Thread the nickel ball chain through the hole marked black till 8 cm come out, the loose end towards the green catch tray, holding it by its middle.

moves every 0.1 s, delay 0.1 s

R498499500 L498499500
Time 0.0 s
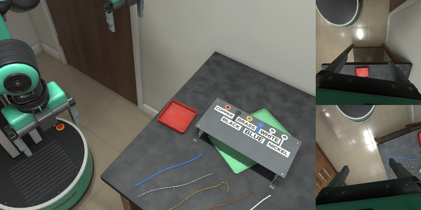C552 R442634333500600501574500567110e356584297 L475639448500600499574500568110e433565529

Le506510503
Le512524509
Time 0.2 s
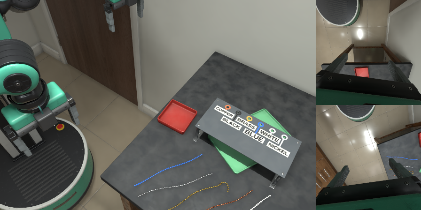C552 R442634333500600501574500567110e355584297 L475639448500600499574500568110e433565529

Le516533511
Le517535510
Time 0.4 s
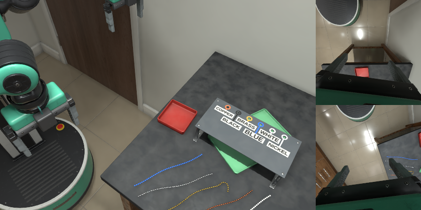C552 R442634332500600501574500567110e355584297 L475639448500600499574501568110e435570531

L499499500e517535507
Le516534506
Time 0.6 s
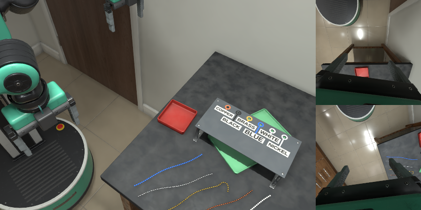C552 R442634333500600501574500567110e356584297 L475639448500600499574501568110e438577534

Le516533504
Le515531502
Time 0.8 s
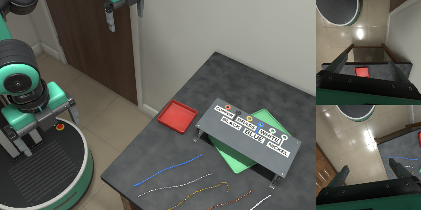C552 R442634333500600501574500567110e355584297 L475639448500600499574501568110e441584535

Le514529500
Le513528499
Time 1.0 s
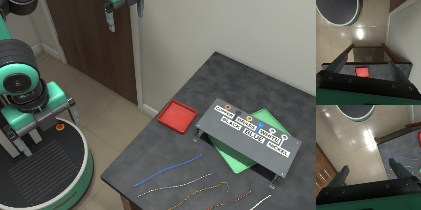C552 R442634333500600501574500567110e355584297 L475639448500600499574501568110e443591536

L499499500500500499500e512527498
Le511524497
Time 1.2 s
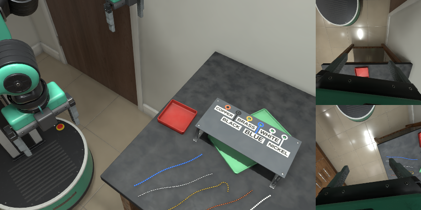C552 R442634333500600501574500567110e355584297 L475639448500600499574501568110e446596536

Le510520496
Le509518496
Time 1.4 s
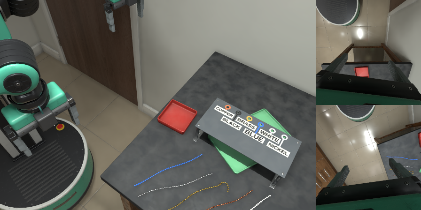C552 R442634333500600501574500567110e355584297 L475639448500600499574501568110e448602536

Le509517495
L499498500e508515496
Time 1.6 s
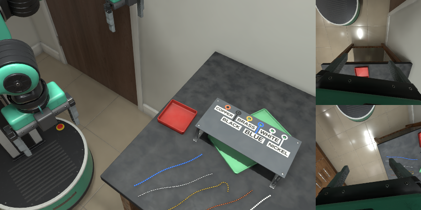C552 R442634333500600501574500567110e355584297 L475640448500600499574500568110e449605535

Le508514495
Le507514496
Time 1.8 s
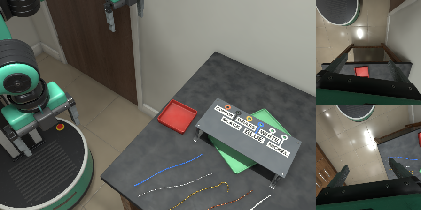C552 R442634333500600501574500567110e355584297 L475639448500600499574501568110e450609535

Le506511496
L498499500e506512497
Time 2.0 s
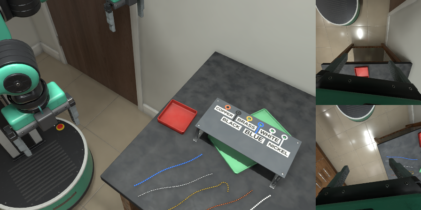C552 R442634333500600501574500567110e355584297 L476639448500600499574501568110e452612534

Le506510496
L499499497500499500460
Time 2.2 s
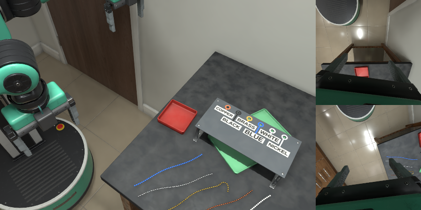C552 R442634333500600501574500567110e355584297 L475639448500600499574501568110e452614534

L501501492500497500460
L505504481500494500460
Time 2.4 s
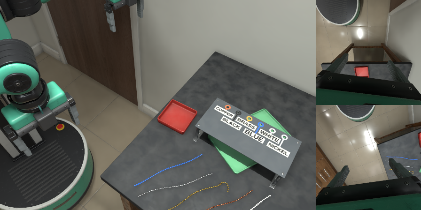C552 R442634333500600501574500567110e355584297 L476639447500600499573501568096e453615533

L510508466500492500460
L513511455500491500460
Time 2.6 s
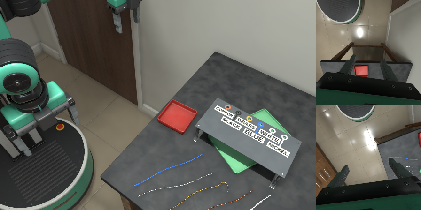C552 R442634333500600501574500567110e355584297 L477641442500600499569501572056e457615530

L515512451500490500476
L515512450500490499500
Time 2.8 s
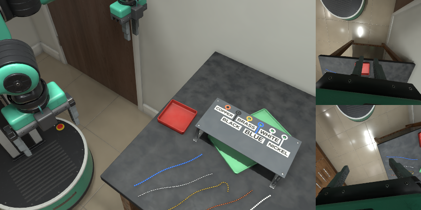C552 R442634333500600501574500567110e355584297 L480643435500600499566501576026e465615522

Re502502501 L514512451500490499500e531502455
L514513451499490499500
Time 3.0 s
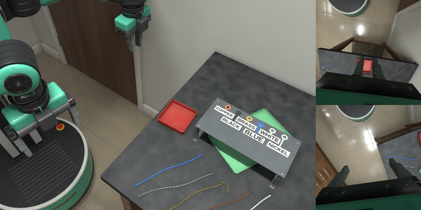C552 R442634333500600501574500567110e356584297 L484647421500600500558500581022e472616512

L515513451499490499500
L515514451499490500500
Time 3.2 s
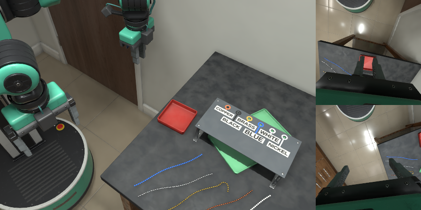C552 R442634333500600501574500567110e355584297 L488650411500600500552500586022e478616503

L515515452500490500500
L515516452499490499500
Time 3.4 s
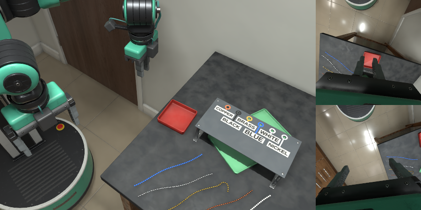C552 R442634333500600501574500567110e355584297 L491653400499600500545500589022e483617493

L514517452499490499500
L514517452499489499500
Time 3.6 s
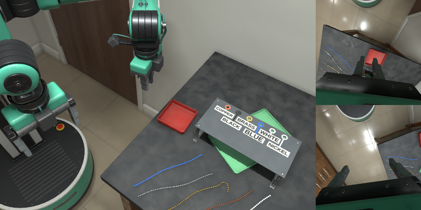C552 R442634333500600501574500567110e355584297 L494656392499600500540500592022e486619483

L515518452499489499500e508505454
L515520453500490499500
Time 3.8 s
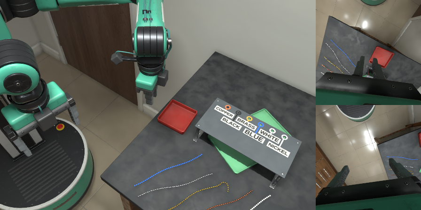C552 R442634333500600501574500567110e355584297 L498661379499600500530500595022e489621473

L514520454500490499500
L514522455499490499500
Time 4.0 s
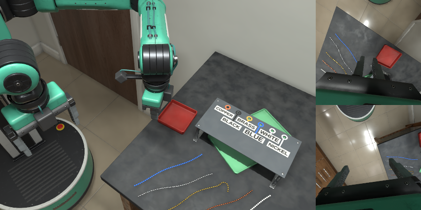C552 R442634333500600501574500567110e355584297 L501666369500600501523499597022e490622463

L514524455499490499500
L514527457499490499500
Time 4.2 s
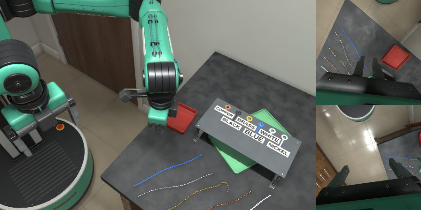C552 R442634333500600501574500567110e355584297 L505671359500600500516500599022e490624453

L513529458499490499500
L512532461499490499500
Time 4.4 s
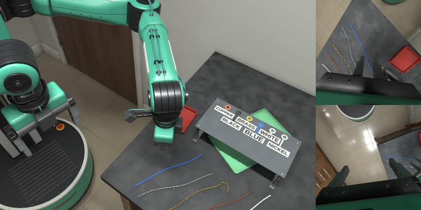C552 R442634333500600501574500567110e355584297 L507676352500600501510500599022e489627443

L511536465499490499500
L510539471499490500500
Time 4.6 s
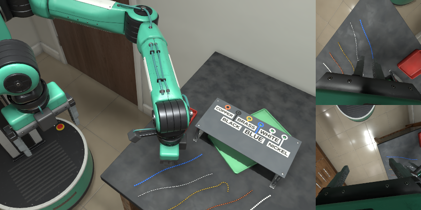C552 R442634333500600501574500567110e355584297 L510685341500600500501500600022e487630434

L507540480500490499500
L504534488500491499500
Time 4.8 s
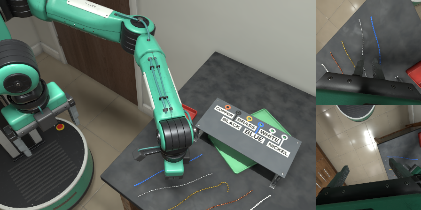C552 R442634332500600501574500567110e356584297 L512694335499600500493500600022e484633426

L501522496499494499500
L500510500
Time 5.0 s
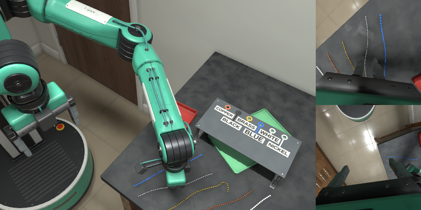C552 R442634332500600501574500567110e356584297 L513700333500600501488499599022e482637421

hold
hold
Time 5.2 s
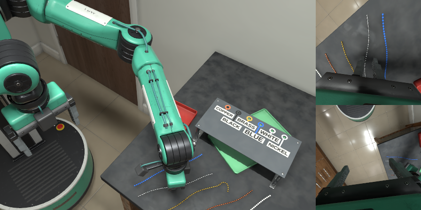C552 R442634333500600501574500567110e356584297 L513703333500600500486500599022e482639421

L499498500500499500500
hold
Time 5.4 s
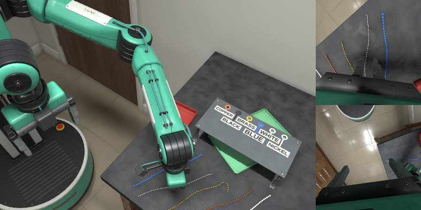C552 R442634333500600501574500567110e356584297 L513703333500600500486500599022e482639421

hold
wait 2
L498497501
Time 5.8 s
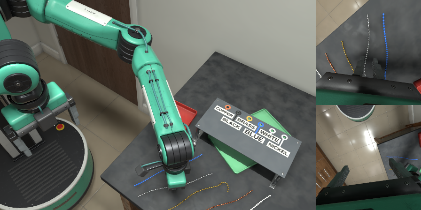C552 R442634333500600501574500567110e356584297 L513703333500600500485500599022e482639421

hold
hold
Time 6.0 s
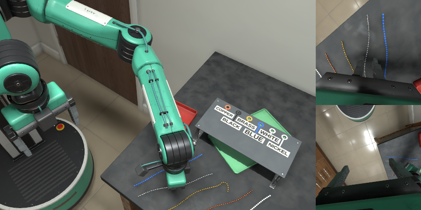C552 R442634333500600501574500567110e356584297 L513702333500600500485500599022e482639421

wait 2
L499501499
L499503497500501500500
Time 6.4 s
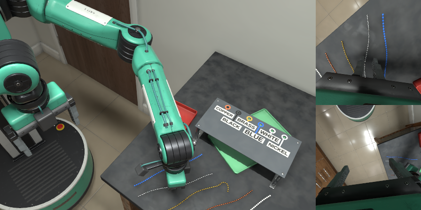C552 R442634333500600501574500567110e356584297 L513702333500600500485500599022e482639421

L500504497
L500503497
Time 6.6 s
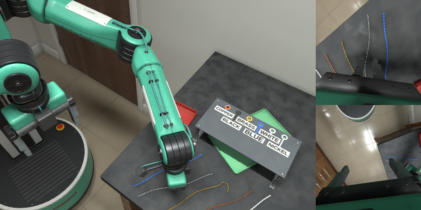C552 R442634333500600501574500567110e356584297 L513703333500600500485500599022e481639420

L500503497
L500503497
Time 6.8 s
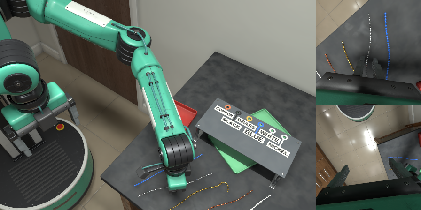C552 R442634333500600501574500567110e356584297 L513704332500600500486500599022e481639419

L500503498
L499503499
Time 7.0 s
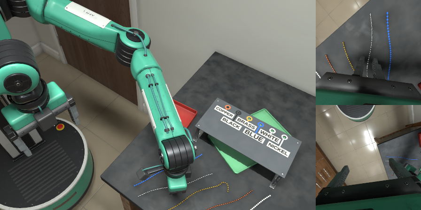C552 R442634333500600501574500567110e356584297 L514705331500600500486500599022e480640418

L499504500
L499504500
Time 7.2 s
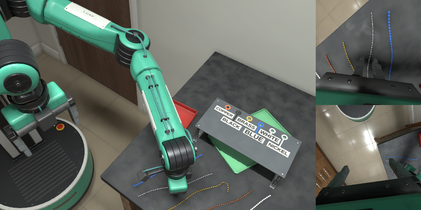C552 R442634333500600501574500567110e356584297 L514706331500600500486500599022e480640418

L498504500
L498499500
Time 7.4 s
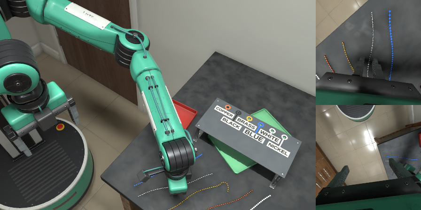C552 R442634333500600501574500567110e356584297 L514707331500600500486500599022e480641418

hold
hold
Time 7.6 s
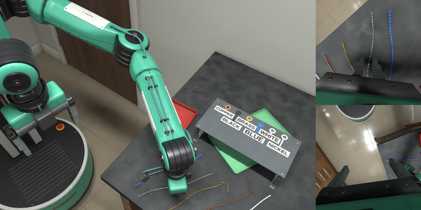C552 R442634333500600501574500567110e356584297 L514707331500600500486500599022e480641417

hold
hold
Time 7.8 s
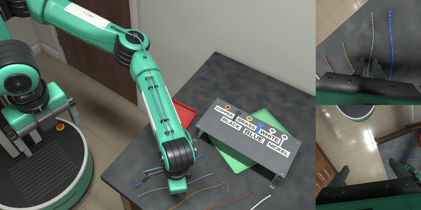C552 R442634333500600501574500567110e356584297 L514707331500600500486500599022e480641418

hold
L499499501500500499478
hold
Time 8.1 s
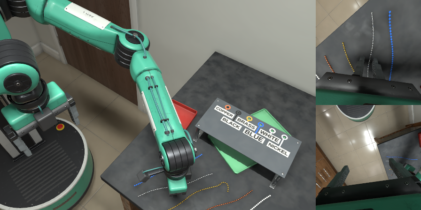C552 R442634333500600501574500567110e356584297 L514707331500600500486500599022e480641418

hold
L498499500
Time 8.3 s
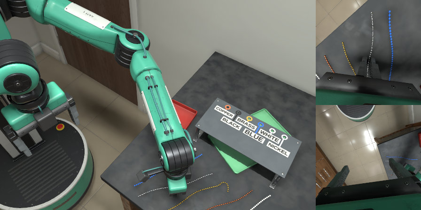C552 R442634333500600501574500567110e356584297 L514707331500600500486500599010e480641418

hold
hold
L498488500
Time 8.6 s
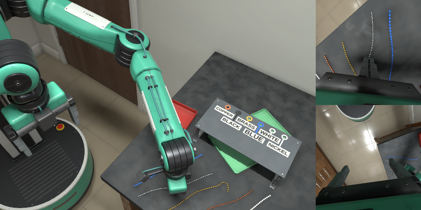C552 R442634333500600501574500567110e356584297 L514707331501600500486500599003e480641418

L498476500
L499463500
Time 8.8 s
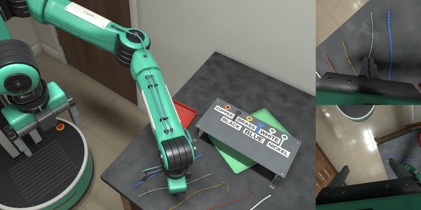C552 R442634333500600501574500567110e356584297 L514704331501600500486500599003e480640418

L499457501
L499459501
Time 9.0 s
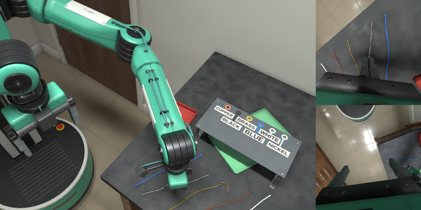C552 R442634333500600501574500567110e356584297 L514698331501600500486500599003e481637419

L499467500
L499475500e501485494
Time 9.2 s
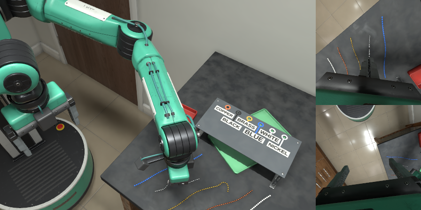C552 R442634333500600501574500567110e356584297 L514689331501600500486500599003e482634420

L499480500e500489494
L498482500e499493495
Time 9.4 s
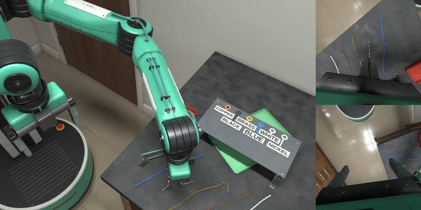C552 R442634333500600501574500567110e356584297 L514683331501600500486500599003e483631419

L498482500e499493494
L499478501e500489495
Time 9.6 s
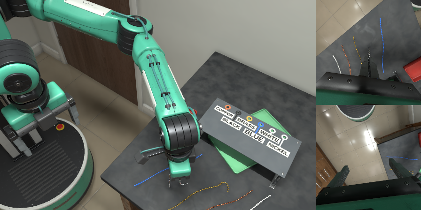C552 R442634333500600501574500567110e356583297 L514679331500600500486500599003e483629419

L500473501e499489496
L501464503e500484495
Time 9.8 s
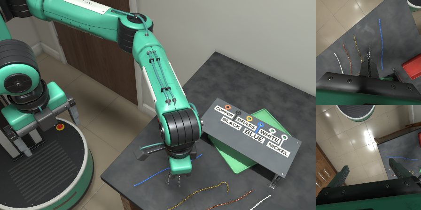C552 R442634333500600501574500567110e356584297 L514675331501600500486500599003e483627419

L503458506501499500500
L508455511
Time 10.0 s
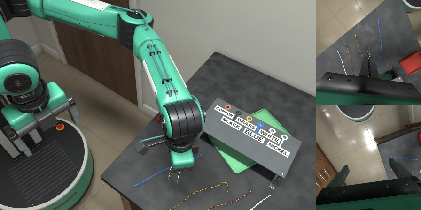C552 R442634333500600501574500567110e356583297 L515667332500600500486500599003e483623419

L513459516500499500500
L519471523500499500500
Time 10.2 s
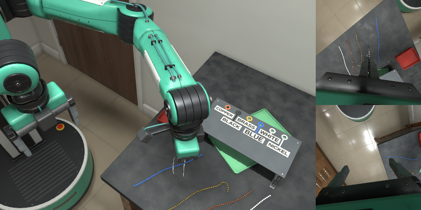C552 R442634333500600501574500567110e355584297 L517657334500600500485500599003e484619420

L523481528500498500500
L527489532
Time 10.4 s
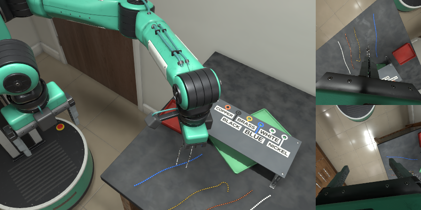C552 R442634333500600501574500567110e356584297 L522652340500600500484500599003e485616423

L530495535500498500500e505497517
L531499537e505496517
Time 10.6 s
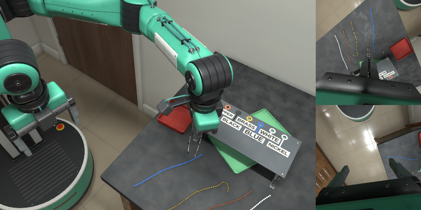C552 R442634333500600501574500567110e356584297 L528650347500600500483500599003e486615427

L531499537501499500500
L531499536501499500500
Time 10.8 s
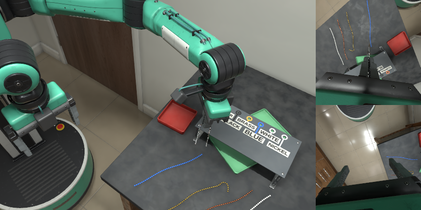C552 R442634333500600501574500567110e356583297 L536651355500600500482500598003e487614432

L531498536500498500500
L532498537500498499500
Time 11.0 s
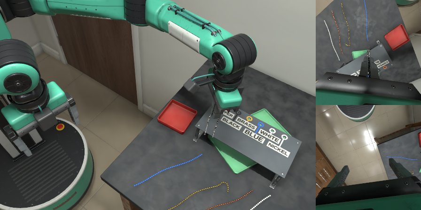C552 R442634333500600501574500567110e355584297 L541651360499600500481499598003e488614435

L531498536500498499500
L529499534
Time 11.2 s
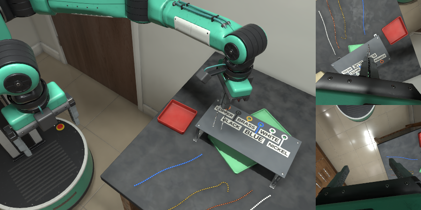C552 R442634333500600501574500567110e355584297 L550650370500600500480500598003e489614438

L527500532500499500500
L523501527500499500500
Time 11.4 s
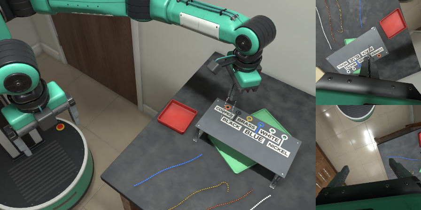C552 R442634333500600501574500567110e355584297 L555651376500600500479500598003e489613440

L518502522
L511502516501499499500
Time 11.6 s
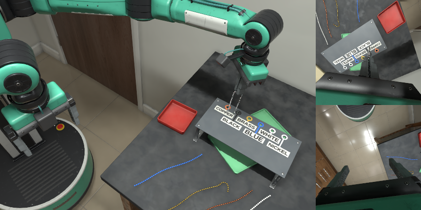C552 R442634333500600501574500567110e355584297 L561651382499600500478500598003e489613439

L506503511
L503502506
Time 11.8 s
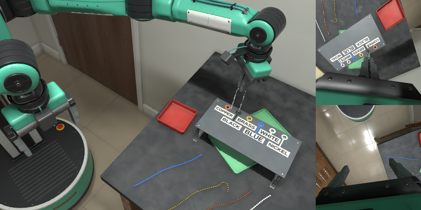C552 R442634333500600501574500567110e355584297 L565652386500600500477500597003e489612439

L500501502500499500500
L498500500
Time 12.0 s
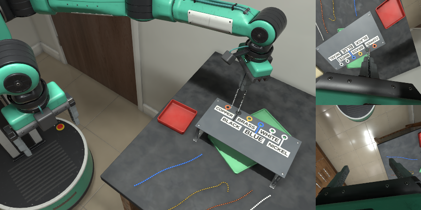C552 R442634333500600501574500567110e355584297 L566653387500600500477499597003e489612439

hold
hold
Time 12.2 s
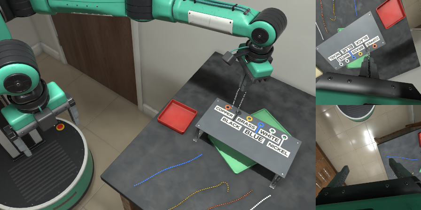C552 R442634333500600501574500567110e355584297 L566653387499600500476499597003e489613438

hold
hold
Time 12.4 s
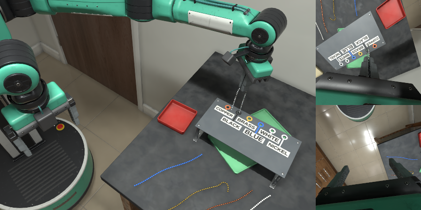C552 R442634333500600501574500567110e355584297 L566653387499600500476499597003e489613438

hold
L496499501e499497498
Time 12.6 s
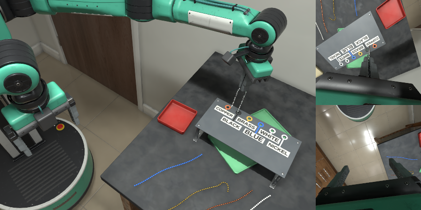C552 R442634333500600501574500567110e355584297 L566653387499600500476499597003e489613438

hold
hold
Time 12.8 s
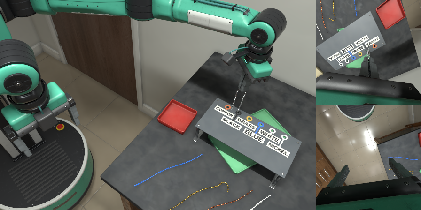C552 R442634333500600501574500567110e355584297 L565653387500600501476499597003e489612439

hold
hold
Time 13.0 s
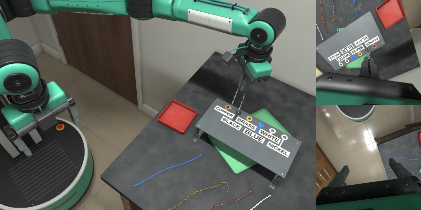C552 R442634333500600501574500567110e355584297 L565653387499600500476500597003e489612440

hold
hold
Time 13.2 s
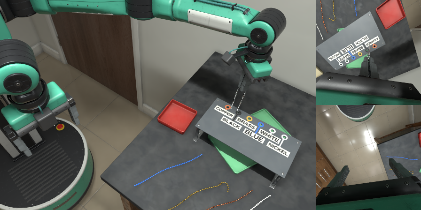C552 R442634333500600501574500567110e355584297 L565653387499600500476499597003e489612440

hold
hold
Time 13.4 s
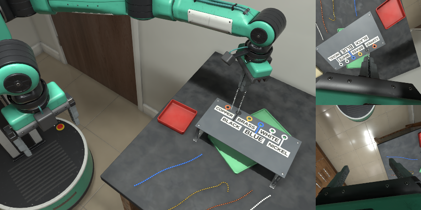C552 R442634333500600501574500567110e355584297 L565653387499600500476499597003e489612440

hold
hold
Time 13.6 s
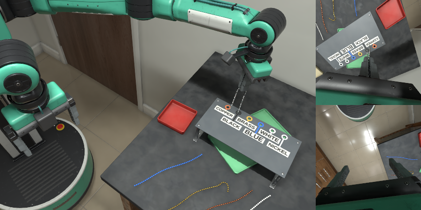C552 R442634333500600501574500567110e355584297 L565653387499600500476499597003e489612440

hold
hold
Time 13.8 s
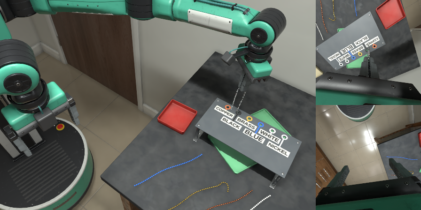C552 R442634333500600501574500567110e355584297 L565653387499600500476499597003e489612440

hold
hold
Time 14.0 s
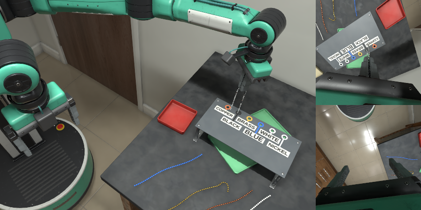C552 R442634333500600501574500567110e355584297 L565653387499600500476499597003e489612440

hold
hold
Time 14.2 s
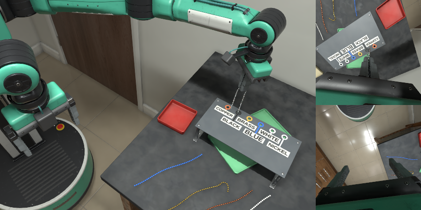C552 R442634333500600501574500567110e355584297 L565653387499600500476499597003e489612440

hold
hold
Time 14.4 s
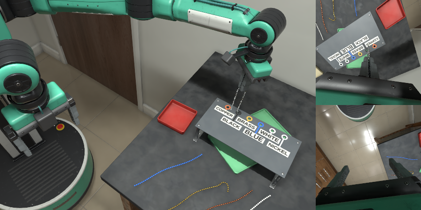C552 R442634333500600501574500567110e355584297 L565653387499600500476499597003e489612440

hold
hold
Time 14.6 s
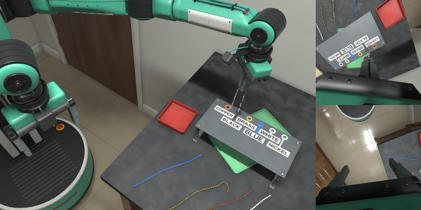C552 R442634333500600501574500567110e355584297 L565653387499600500476499597003e489612440

hold
hold
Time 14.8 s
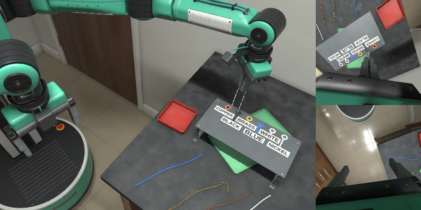C552 R442634333500600501574500567110e355584297 L565653387499600500476499597003e489612440

hold
hold
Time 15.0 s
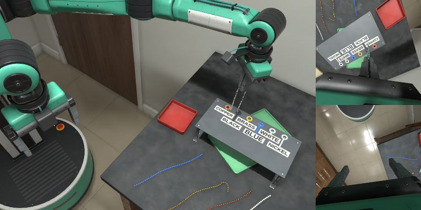C552 R442634333500600501574500567110e355584297 L565653387499600500476499597003e489612440

hold
hold
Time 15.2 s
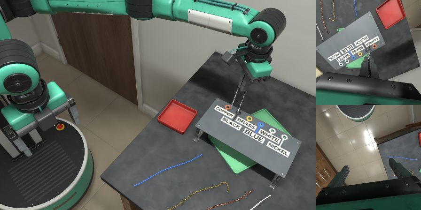C552 R442634333500600501574500567110e355584297 L565653387499600500476499597003e489612440

hold
hold
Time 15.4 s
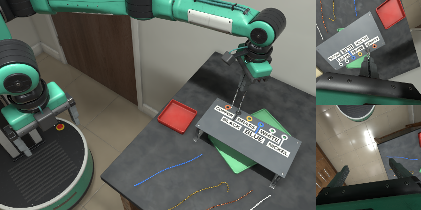C552 R442634333500600501574500567110e355584297 L565653387499600500476499597003e489612440

hold
hold
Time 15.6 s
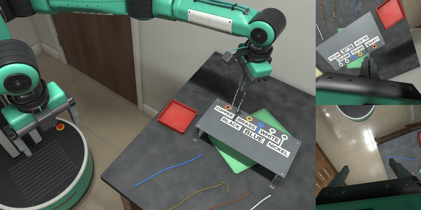C552 R442634333500600501574500567110e355584297 L565653387499600500476499597003e489612440

hold
hold
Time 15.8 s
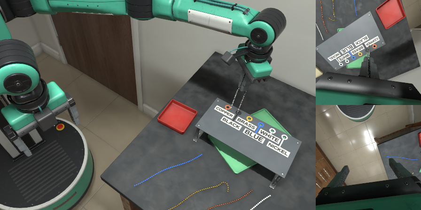C552 R442634333500600501574500567110e355584297 L565653387499600500476499597003e489612440

hold
hold
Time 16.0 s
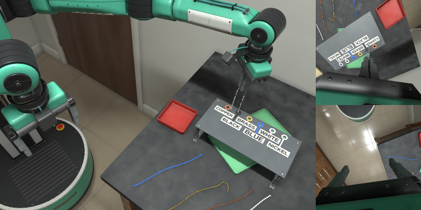C552 R442634333500600501574500567110e355584297 L565653387499600500476499597003e489612440

hold
hold
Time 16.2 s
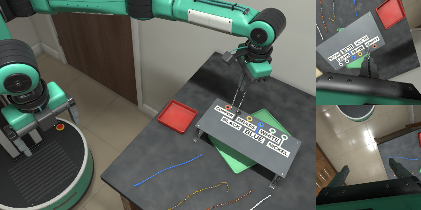C552 R442634333500600501574500567110e355584297 L565653387499600500476499597003e489612440

hold
hold
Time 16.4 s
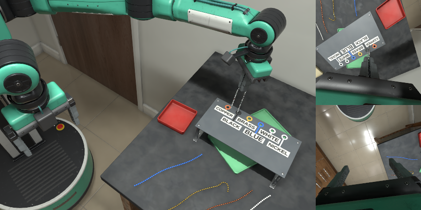C552 R442634333500600501574500567110e355584297 L565653387499600500476499597003e489612440

hold
hold
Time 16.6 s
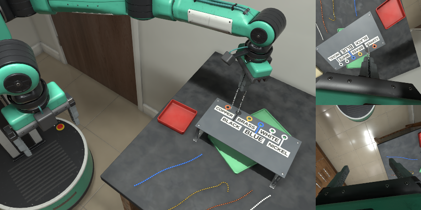C552 R442634333500600501574500567110e355584297 L565653387499600500476499597003e489612440

hold
hold
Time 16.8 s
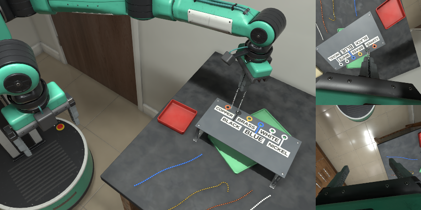C552 R442634333500600501574500567110e355584297 L565653387499600500476499597003e489612440

hold
hold
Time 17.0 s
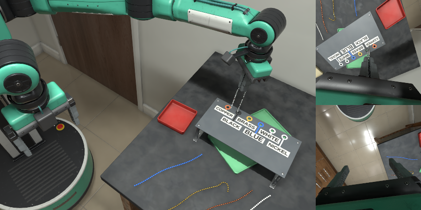C552 R442634333500600501574500567110e355584297 L565653387499600500476499597003e489612440

hold
hold
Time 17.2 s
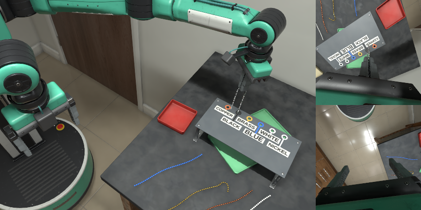C552 R442634333500600501574500567110e355584297 L565653387499600500476499597003e489612440

L498498500
hold
L499499500
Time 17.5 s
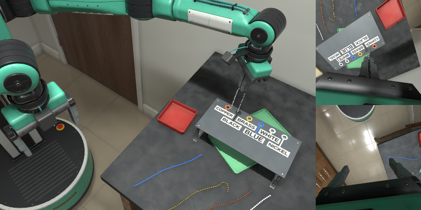C552 R442634333500600501574500567110e355584297 L565653387499600500476499597003e489612439

hold
L499499501
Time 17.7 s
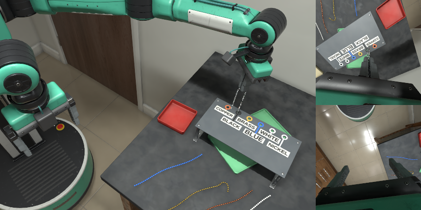C552 R442634333500600501574500567110e355584297 L566653387499600500476499597003e489612439

L499499501
L498500500
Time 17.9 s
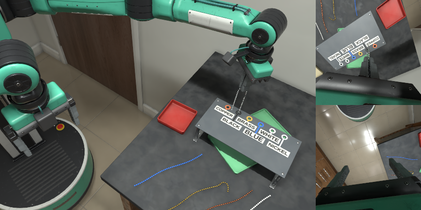C552 R442634333500600501574500567110e355584297 L566653387499600500476499597003e489612438

L498501500
L498502500
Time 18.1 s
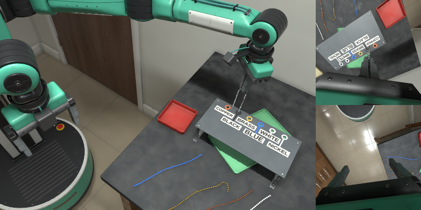C552 R442634333500600501574500567110e355584297 L566654387499600500476499597003e489612438

L497501501
L497501501
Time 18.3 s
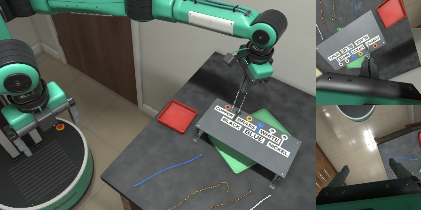C552 R442634333500600501574500567110e355584297 L566654387499600500476499597003e489612437

L497502501
L497505500
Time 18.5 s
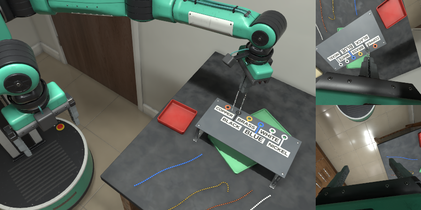C552 R442634333500600501574500567110e355584297 L566655387499600501476499597003e489612438

L498507500
L498505501
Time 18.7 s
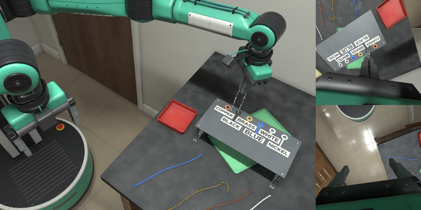C552 R442634333500600501574500567110e355584297 L566656387499600500476499597003e489613438

hold
hold
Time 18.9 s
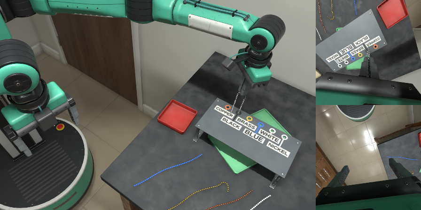C552 R442634333500600501574500567110e355584297 L566657387499600501476499597003e489614438

hold
L497498500
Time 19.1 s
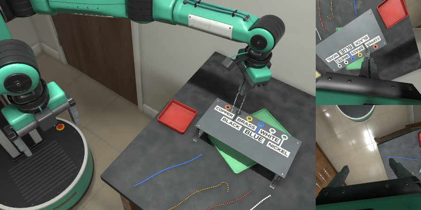C552 R442634333500600501574500567110e355584297 L566658387499600500476499597003e489614438

hold
hold
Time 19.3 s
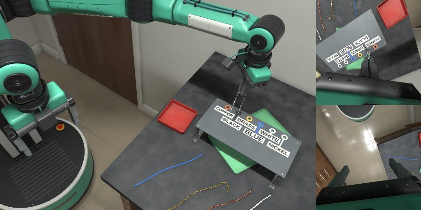C552 R442634333500600501574500567110e355584297 L566658387499600500476499597003e489614438

L496503500
L494508499499498499500
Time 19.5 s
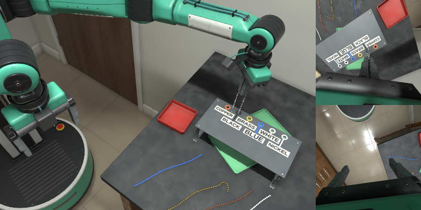C552 R442634333500600501574500567110e355584297 L566658387499600500476499597003e489614438

L491514498499494499500
L488518496499491500500
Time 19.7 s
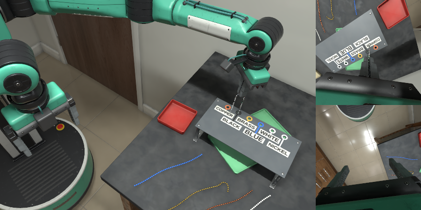C552 R442634332500600501574500567110e355584297 L565660387500600500475500597003e489615440

L485518492500488500500
L483516488500485500500
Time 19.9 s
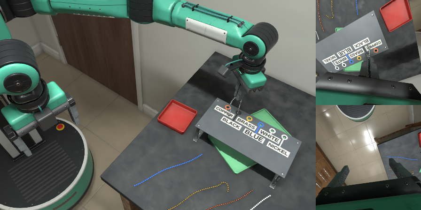C552 R442634333500600501574500567110e355584297 L564663386500600500471500596003e490618443

L484514487500484500500
L487514486499483500500
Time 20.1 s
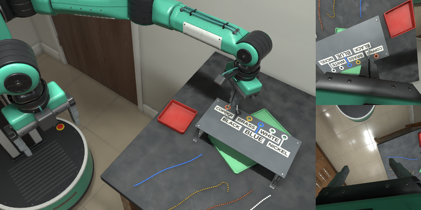C552 R442634333500600501574500567110e355584297 L560668383500600500459500591003e490621445

L493513486499482500500
L498514488500482500500
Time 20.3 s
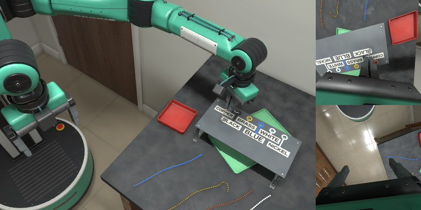C552 R442634333500600501574500567110e355584297 L558670381500600500450500587003e490623445

L501513490500482500500
L504513492500482500500
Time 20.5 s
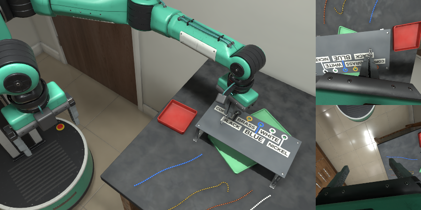C552 R442634333500600501574500567110e355584297 L558674378500600500436500577003e489624442

L507514496500483499500
L509515500500484499500
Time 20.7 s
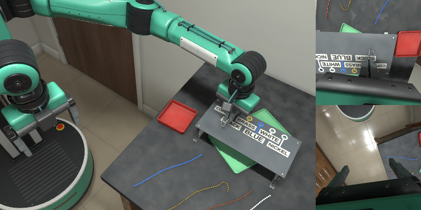C552 R442634333500600501574500567110e355584297 L559677376499600500426500568003e488625438

L508513504500488500500
L507510506500493500500
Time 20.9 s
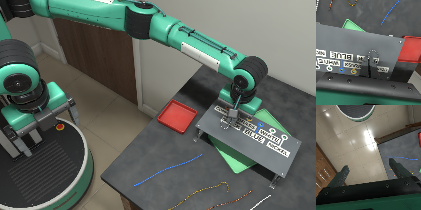C552 R442634333500600501574500567110e355584297 L561681376500600500419500558003e488627434

L503506506
L500502504
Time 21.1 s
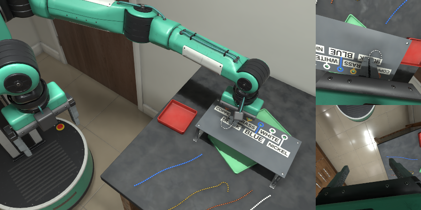C552 R442634333500600501574500567110e355584297 L563684377499600500415500553003e487627431

L498500502500500499500
hold
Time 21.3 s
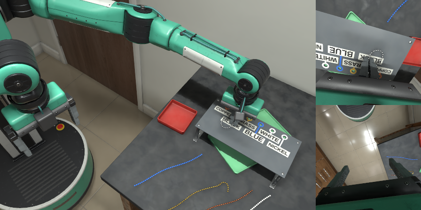C552 R442634333500600501574500567110e355584297 L564685378500600500415500553003e487627431

hold
hold
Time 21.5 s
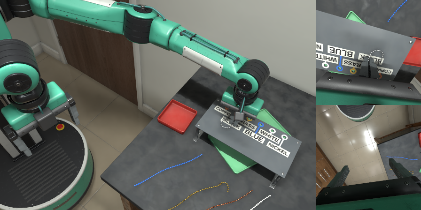C552 R442634333500600501574500567110e355584297 L564685378500600500415500553003e487628432

hold
hold
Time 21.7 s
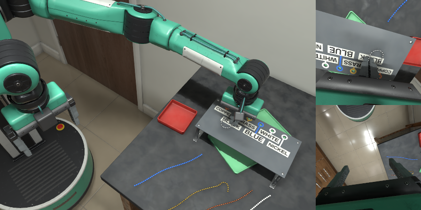C552 R442634333500600501574500567110e355584297 L564685377500600500415500553003e487628432

hold
hold
L498498501500500500510
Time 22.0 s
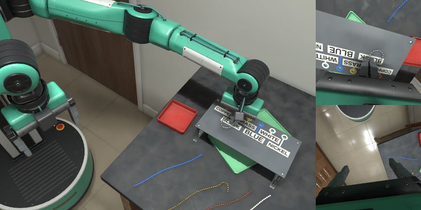C552 R442634333500600501574500567110e355584297 L564685377500600500415500553003e487628432

L498498500500500500509
L497498500
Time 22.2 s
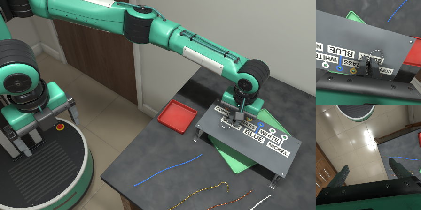C552 R442634333500600501574500567110e355584297 L564685378500600500415500553013e487628431

hold
L497497501
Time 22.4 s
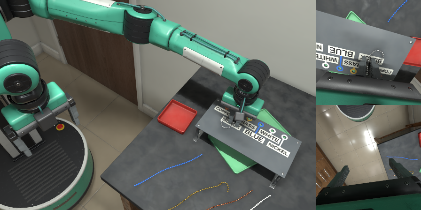C552 R442634333500600501574500567110e355584297 L564685377500600500415500553012e487627431

L497494501
L497486501500500500538
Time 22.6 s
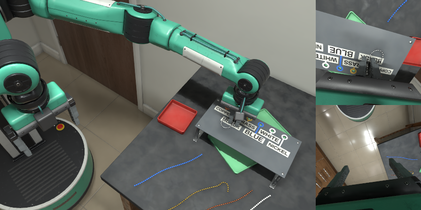C552 R442634333500600501574500567110e355584297 L564684377500600500415500553012e487627431

L498475501e499486494
L498466500e499481494
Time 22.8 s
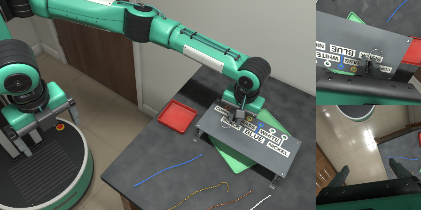C552 R442634333500600501574500567110e355584297 L564681377500600500415500553026e487627432

Re503502501 L497461501
Re503500500 L497464501e499484493
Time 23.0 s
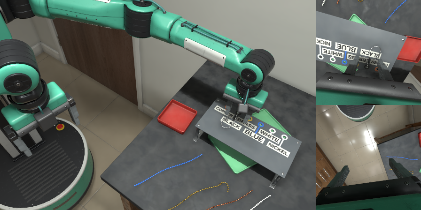C552 R442634333500600501574500567110e355584297 L564674377500600500415500553050e487622432

L497474501
L497489501
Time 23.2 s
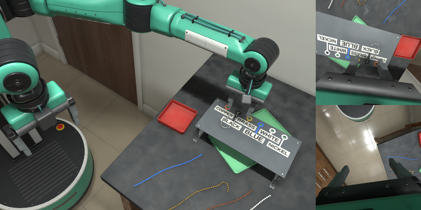C552 R442634333500600501574500567110e355583297 L564666377500600499415501553050e488618432

L498494500
hold
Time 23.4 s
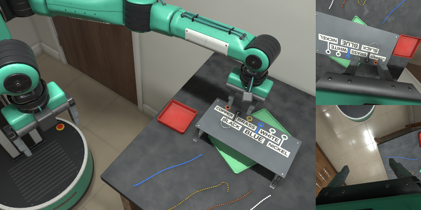C552 R442634333500600501574500567110e355584297 L564665377500600500415500553050e487617431

hold
hold
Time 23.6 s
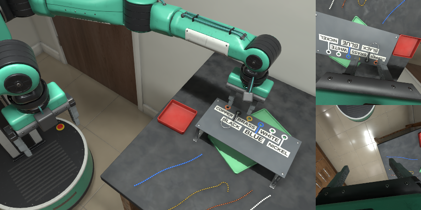C552 R442634333500600501574500567110e355584297 L564665377500600500415500553050e487617431

hold
hold
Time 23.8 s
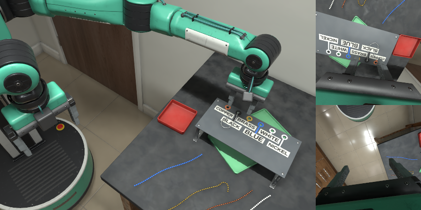C552 R442634333500600501574500567110e355584297 L564665377500600500415500553050e487617431

hold
hold
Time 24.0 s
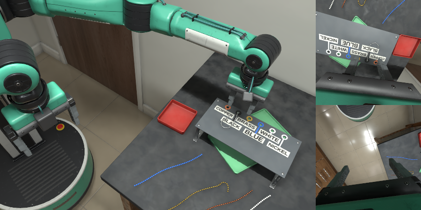C552 R442634333500600501574500567110e355584297 L564665377500600500415500553050e487617431

hold
hold
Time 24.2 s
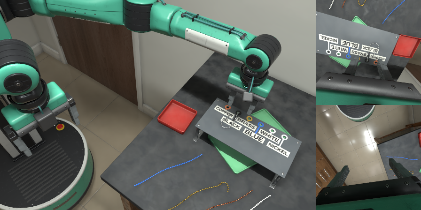C552 R442634333500600501574500567110e355584297 L564665377500600500415500553050e487617431

hold
hold
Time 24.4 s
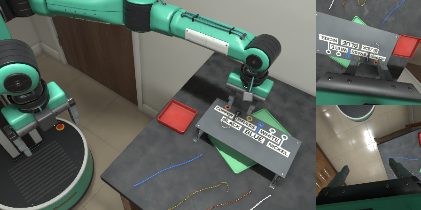C552 R442634333500600501574500567110e355584297 L564665377500600500415500553050e487617431

done
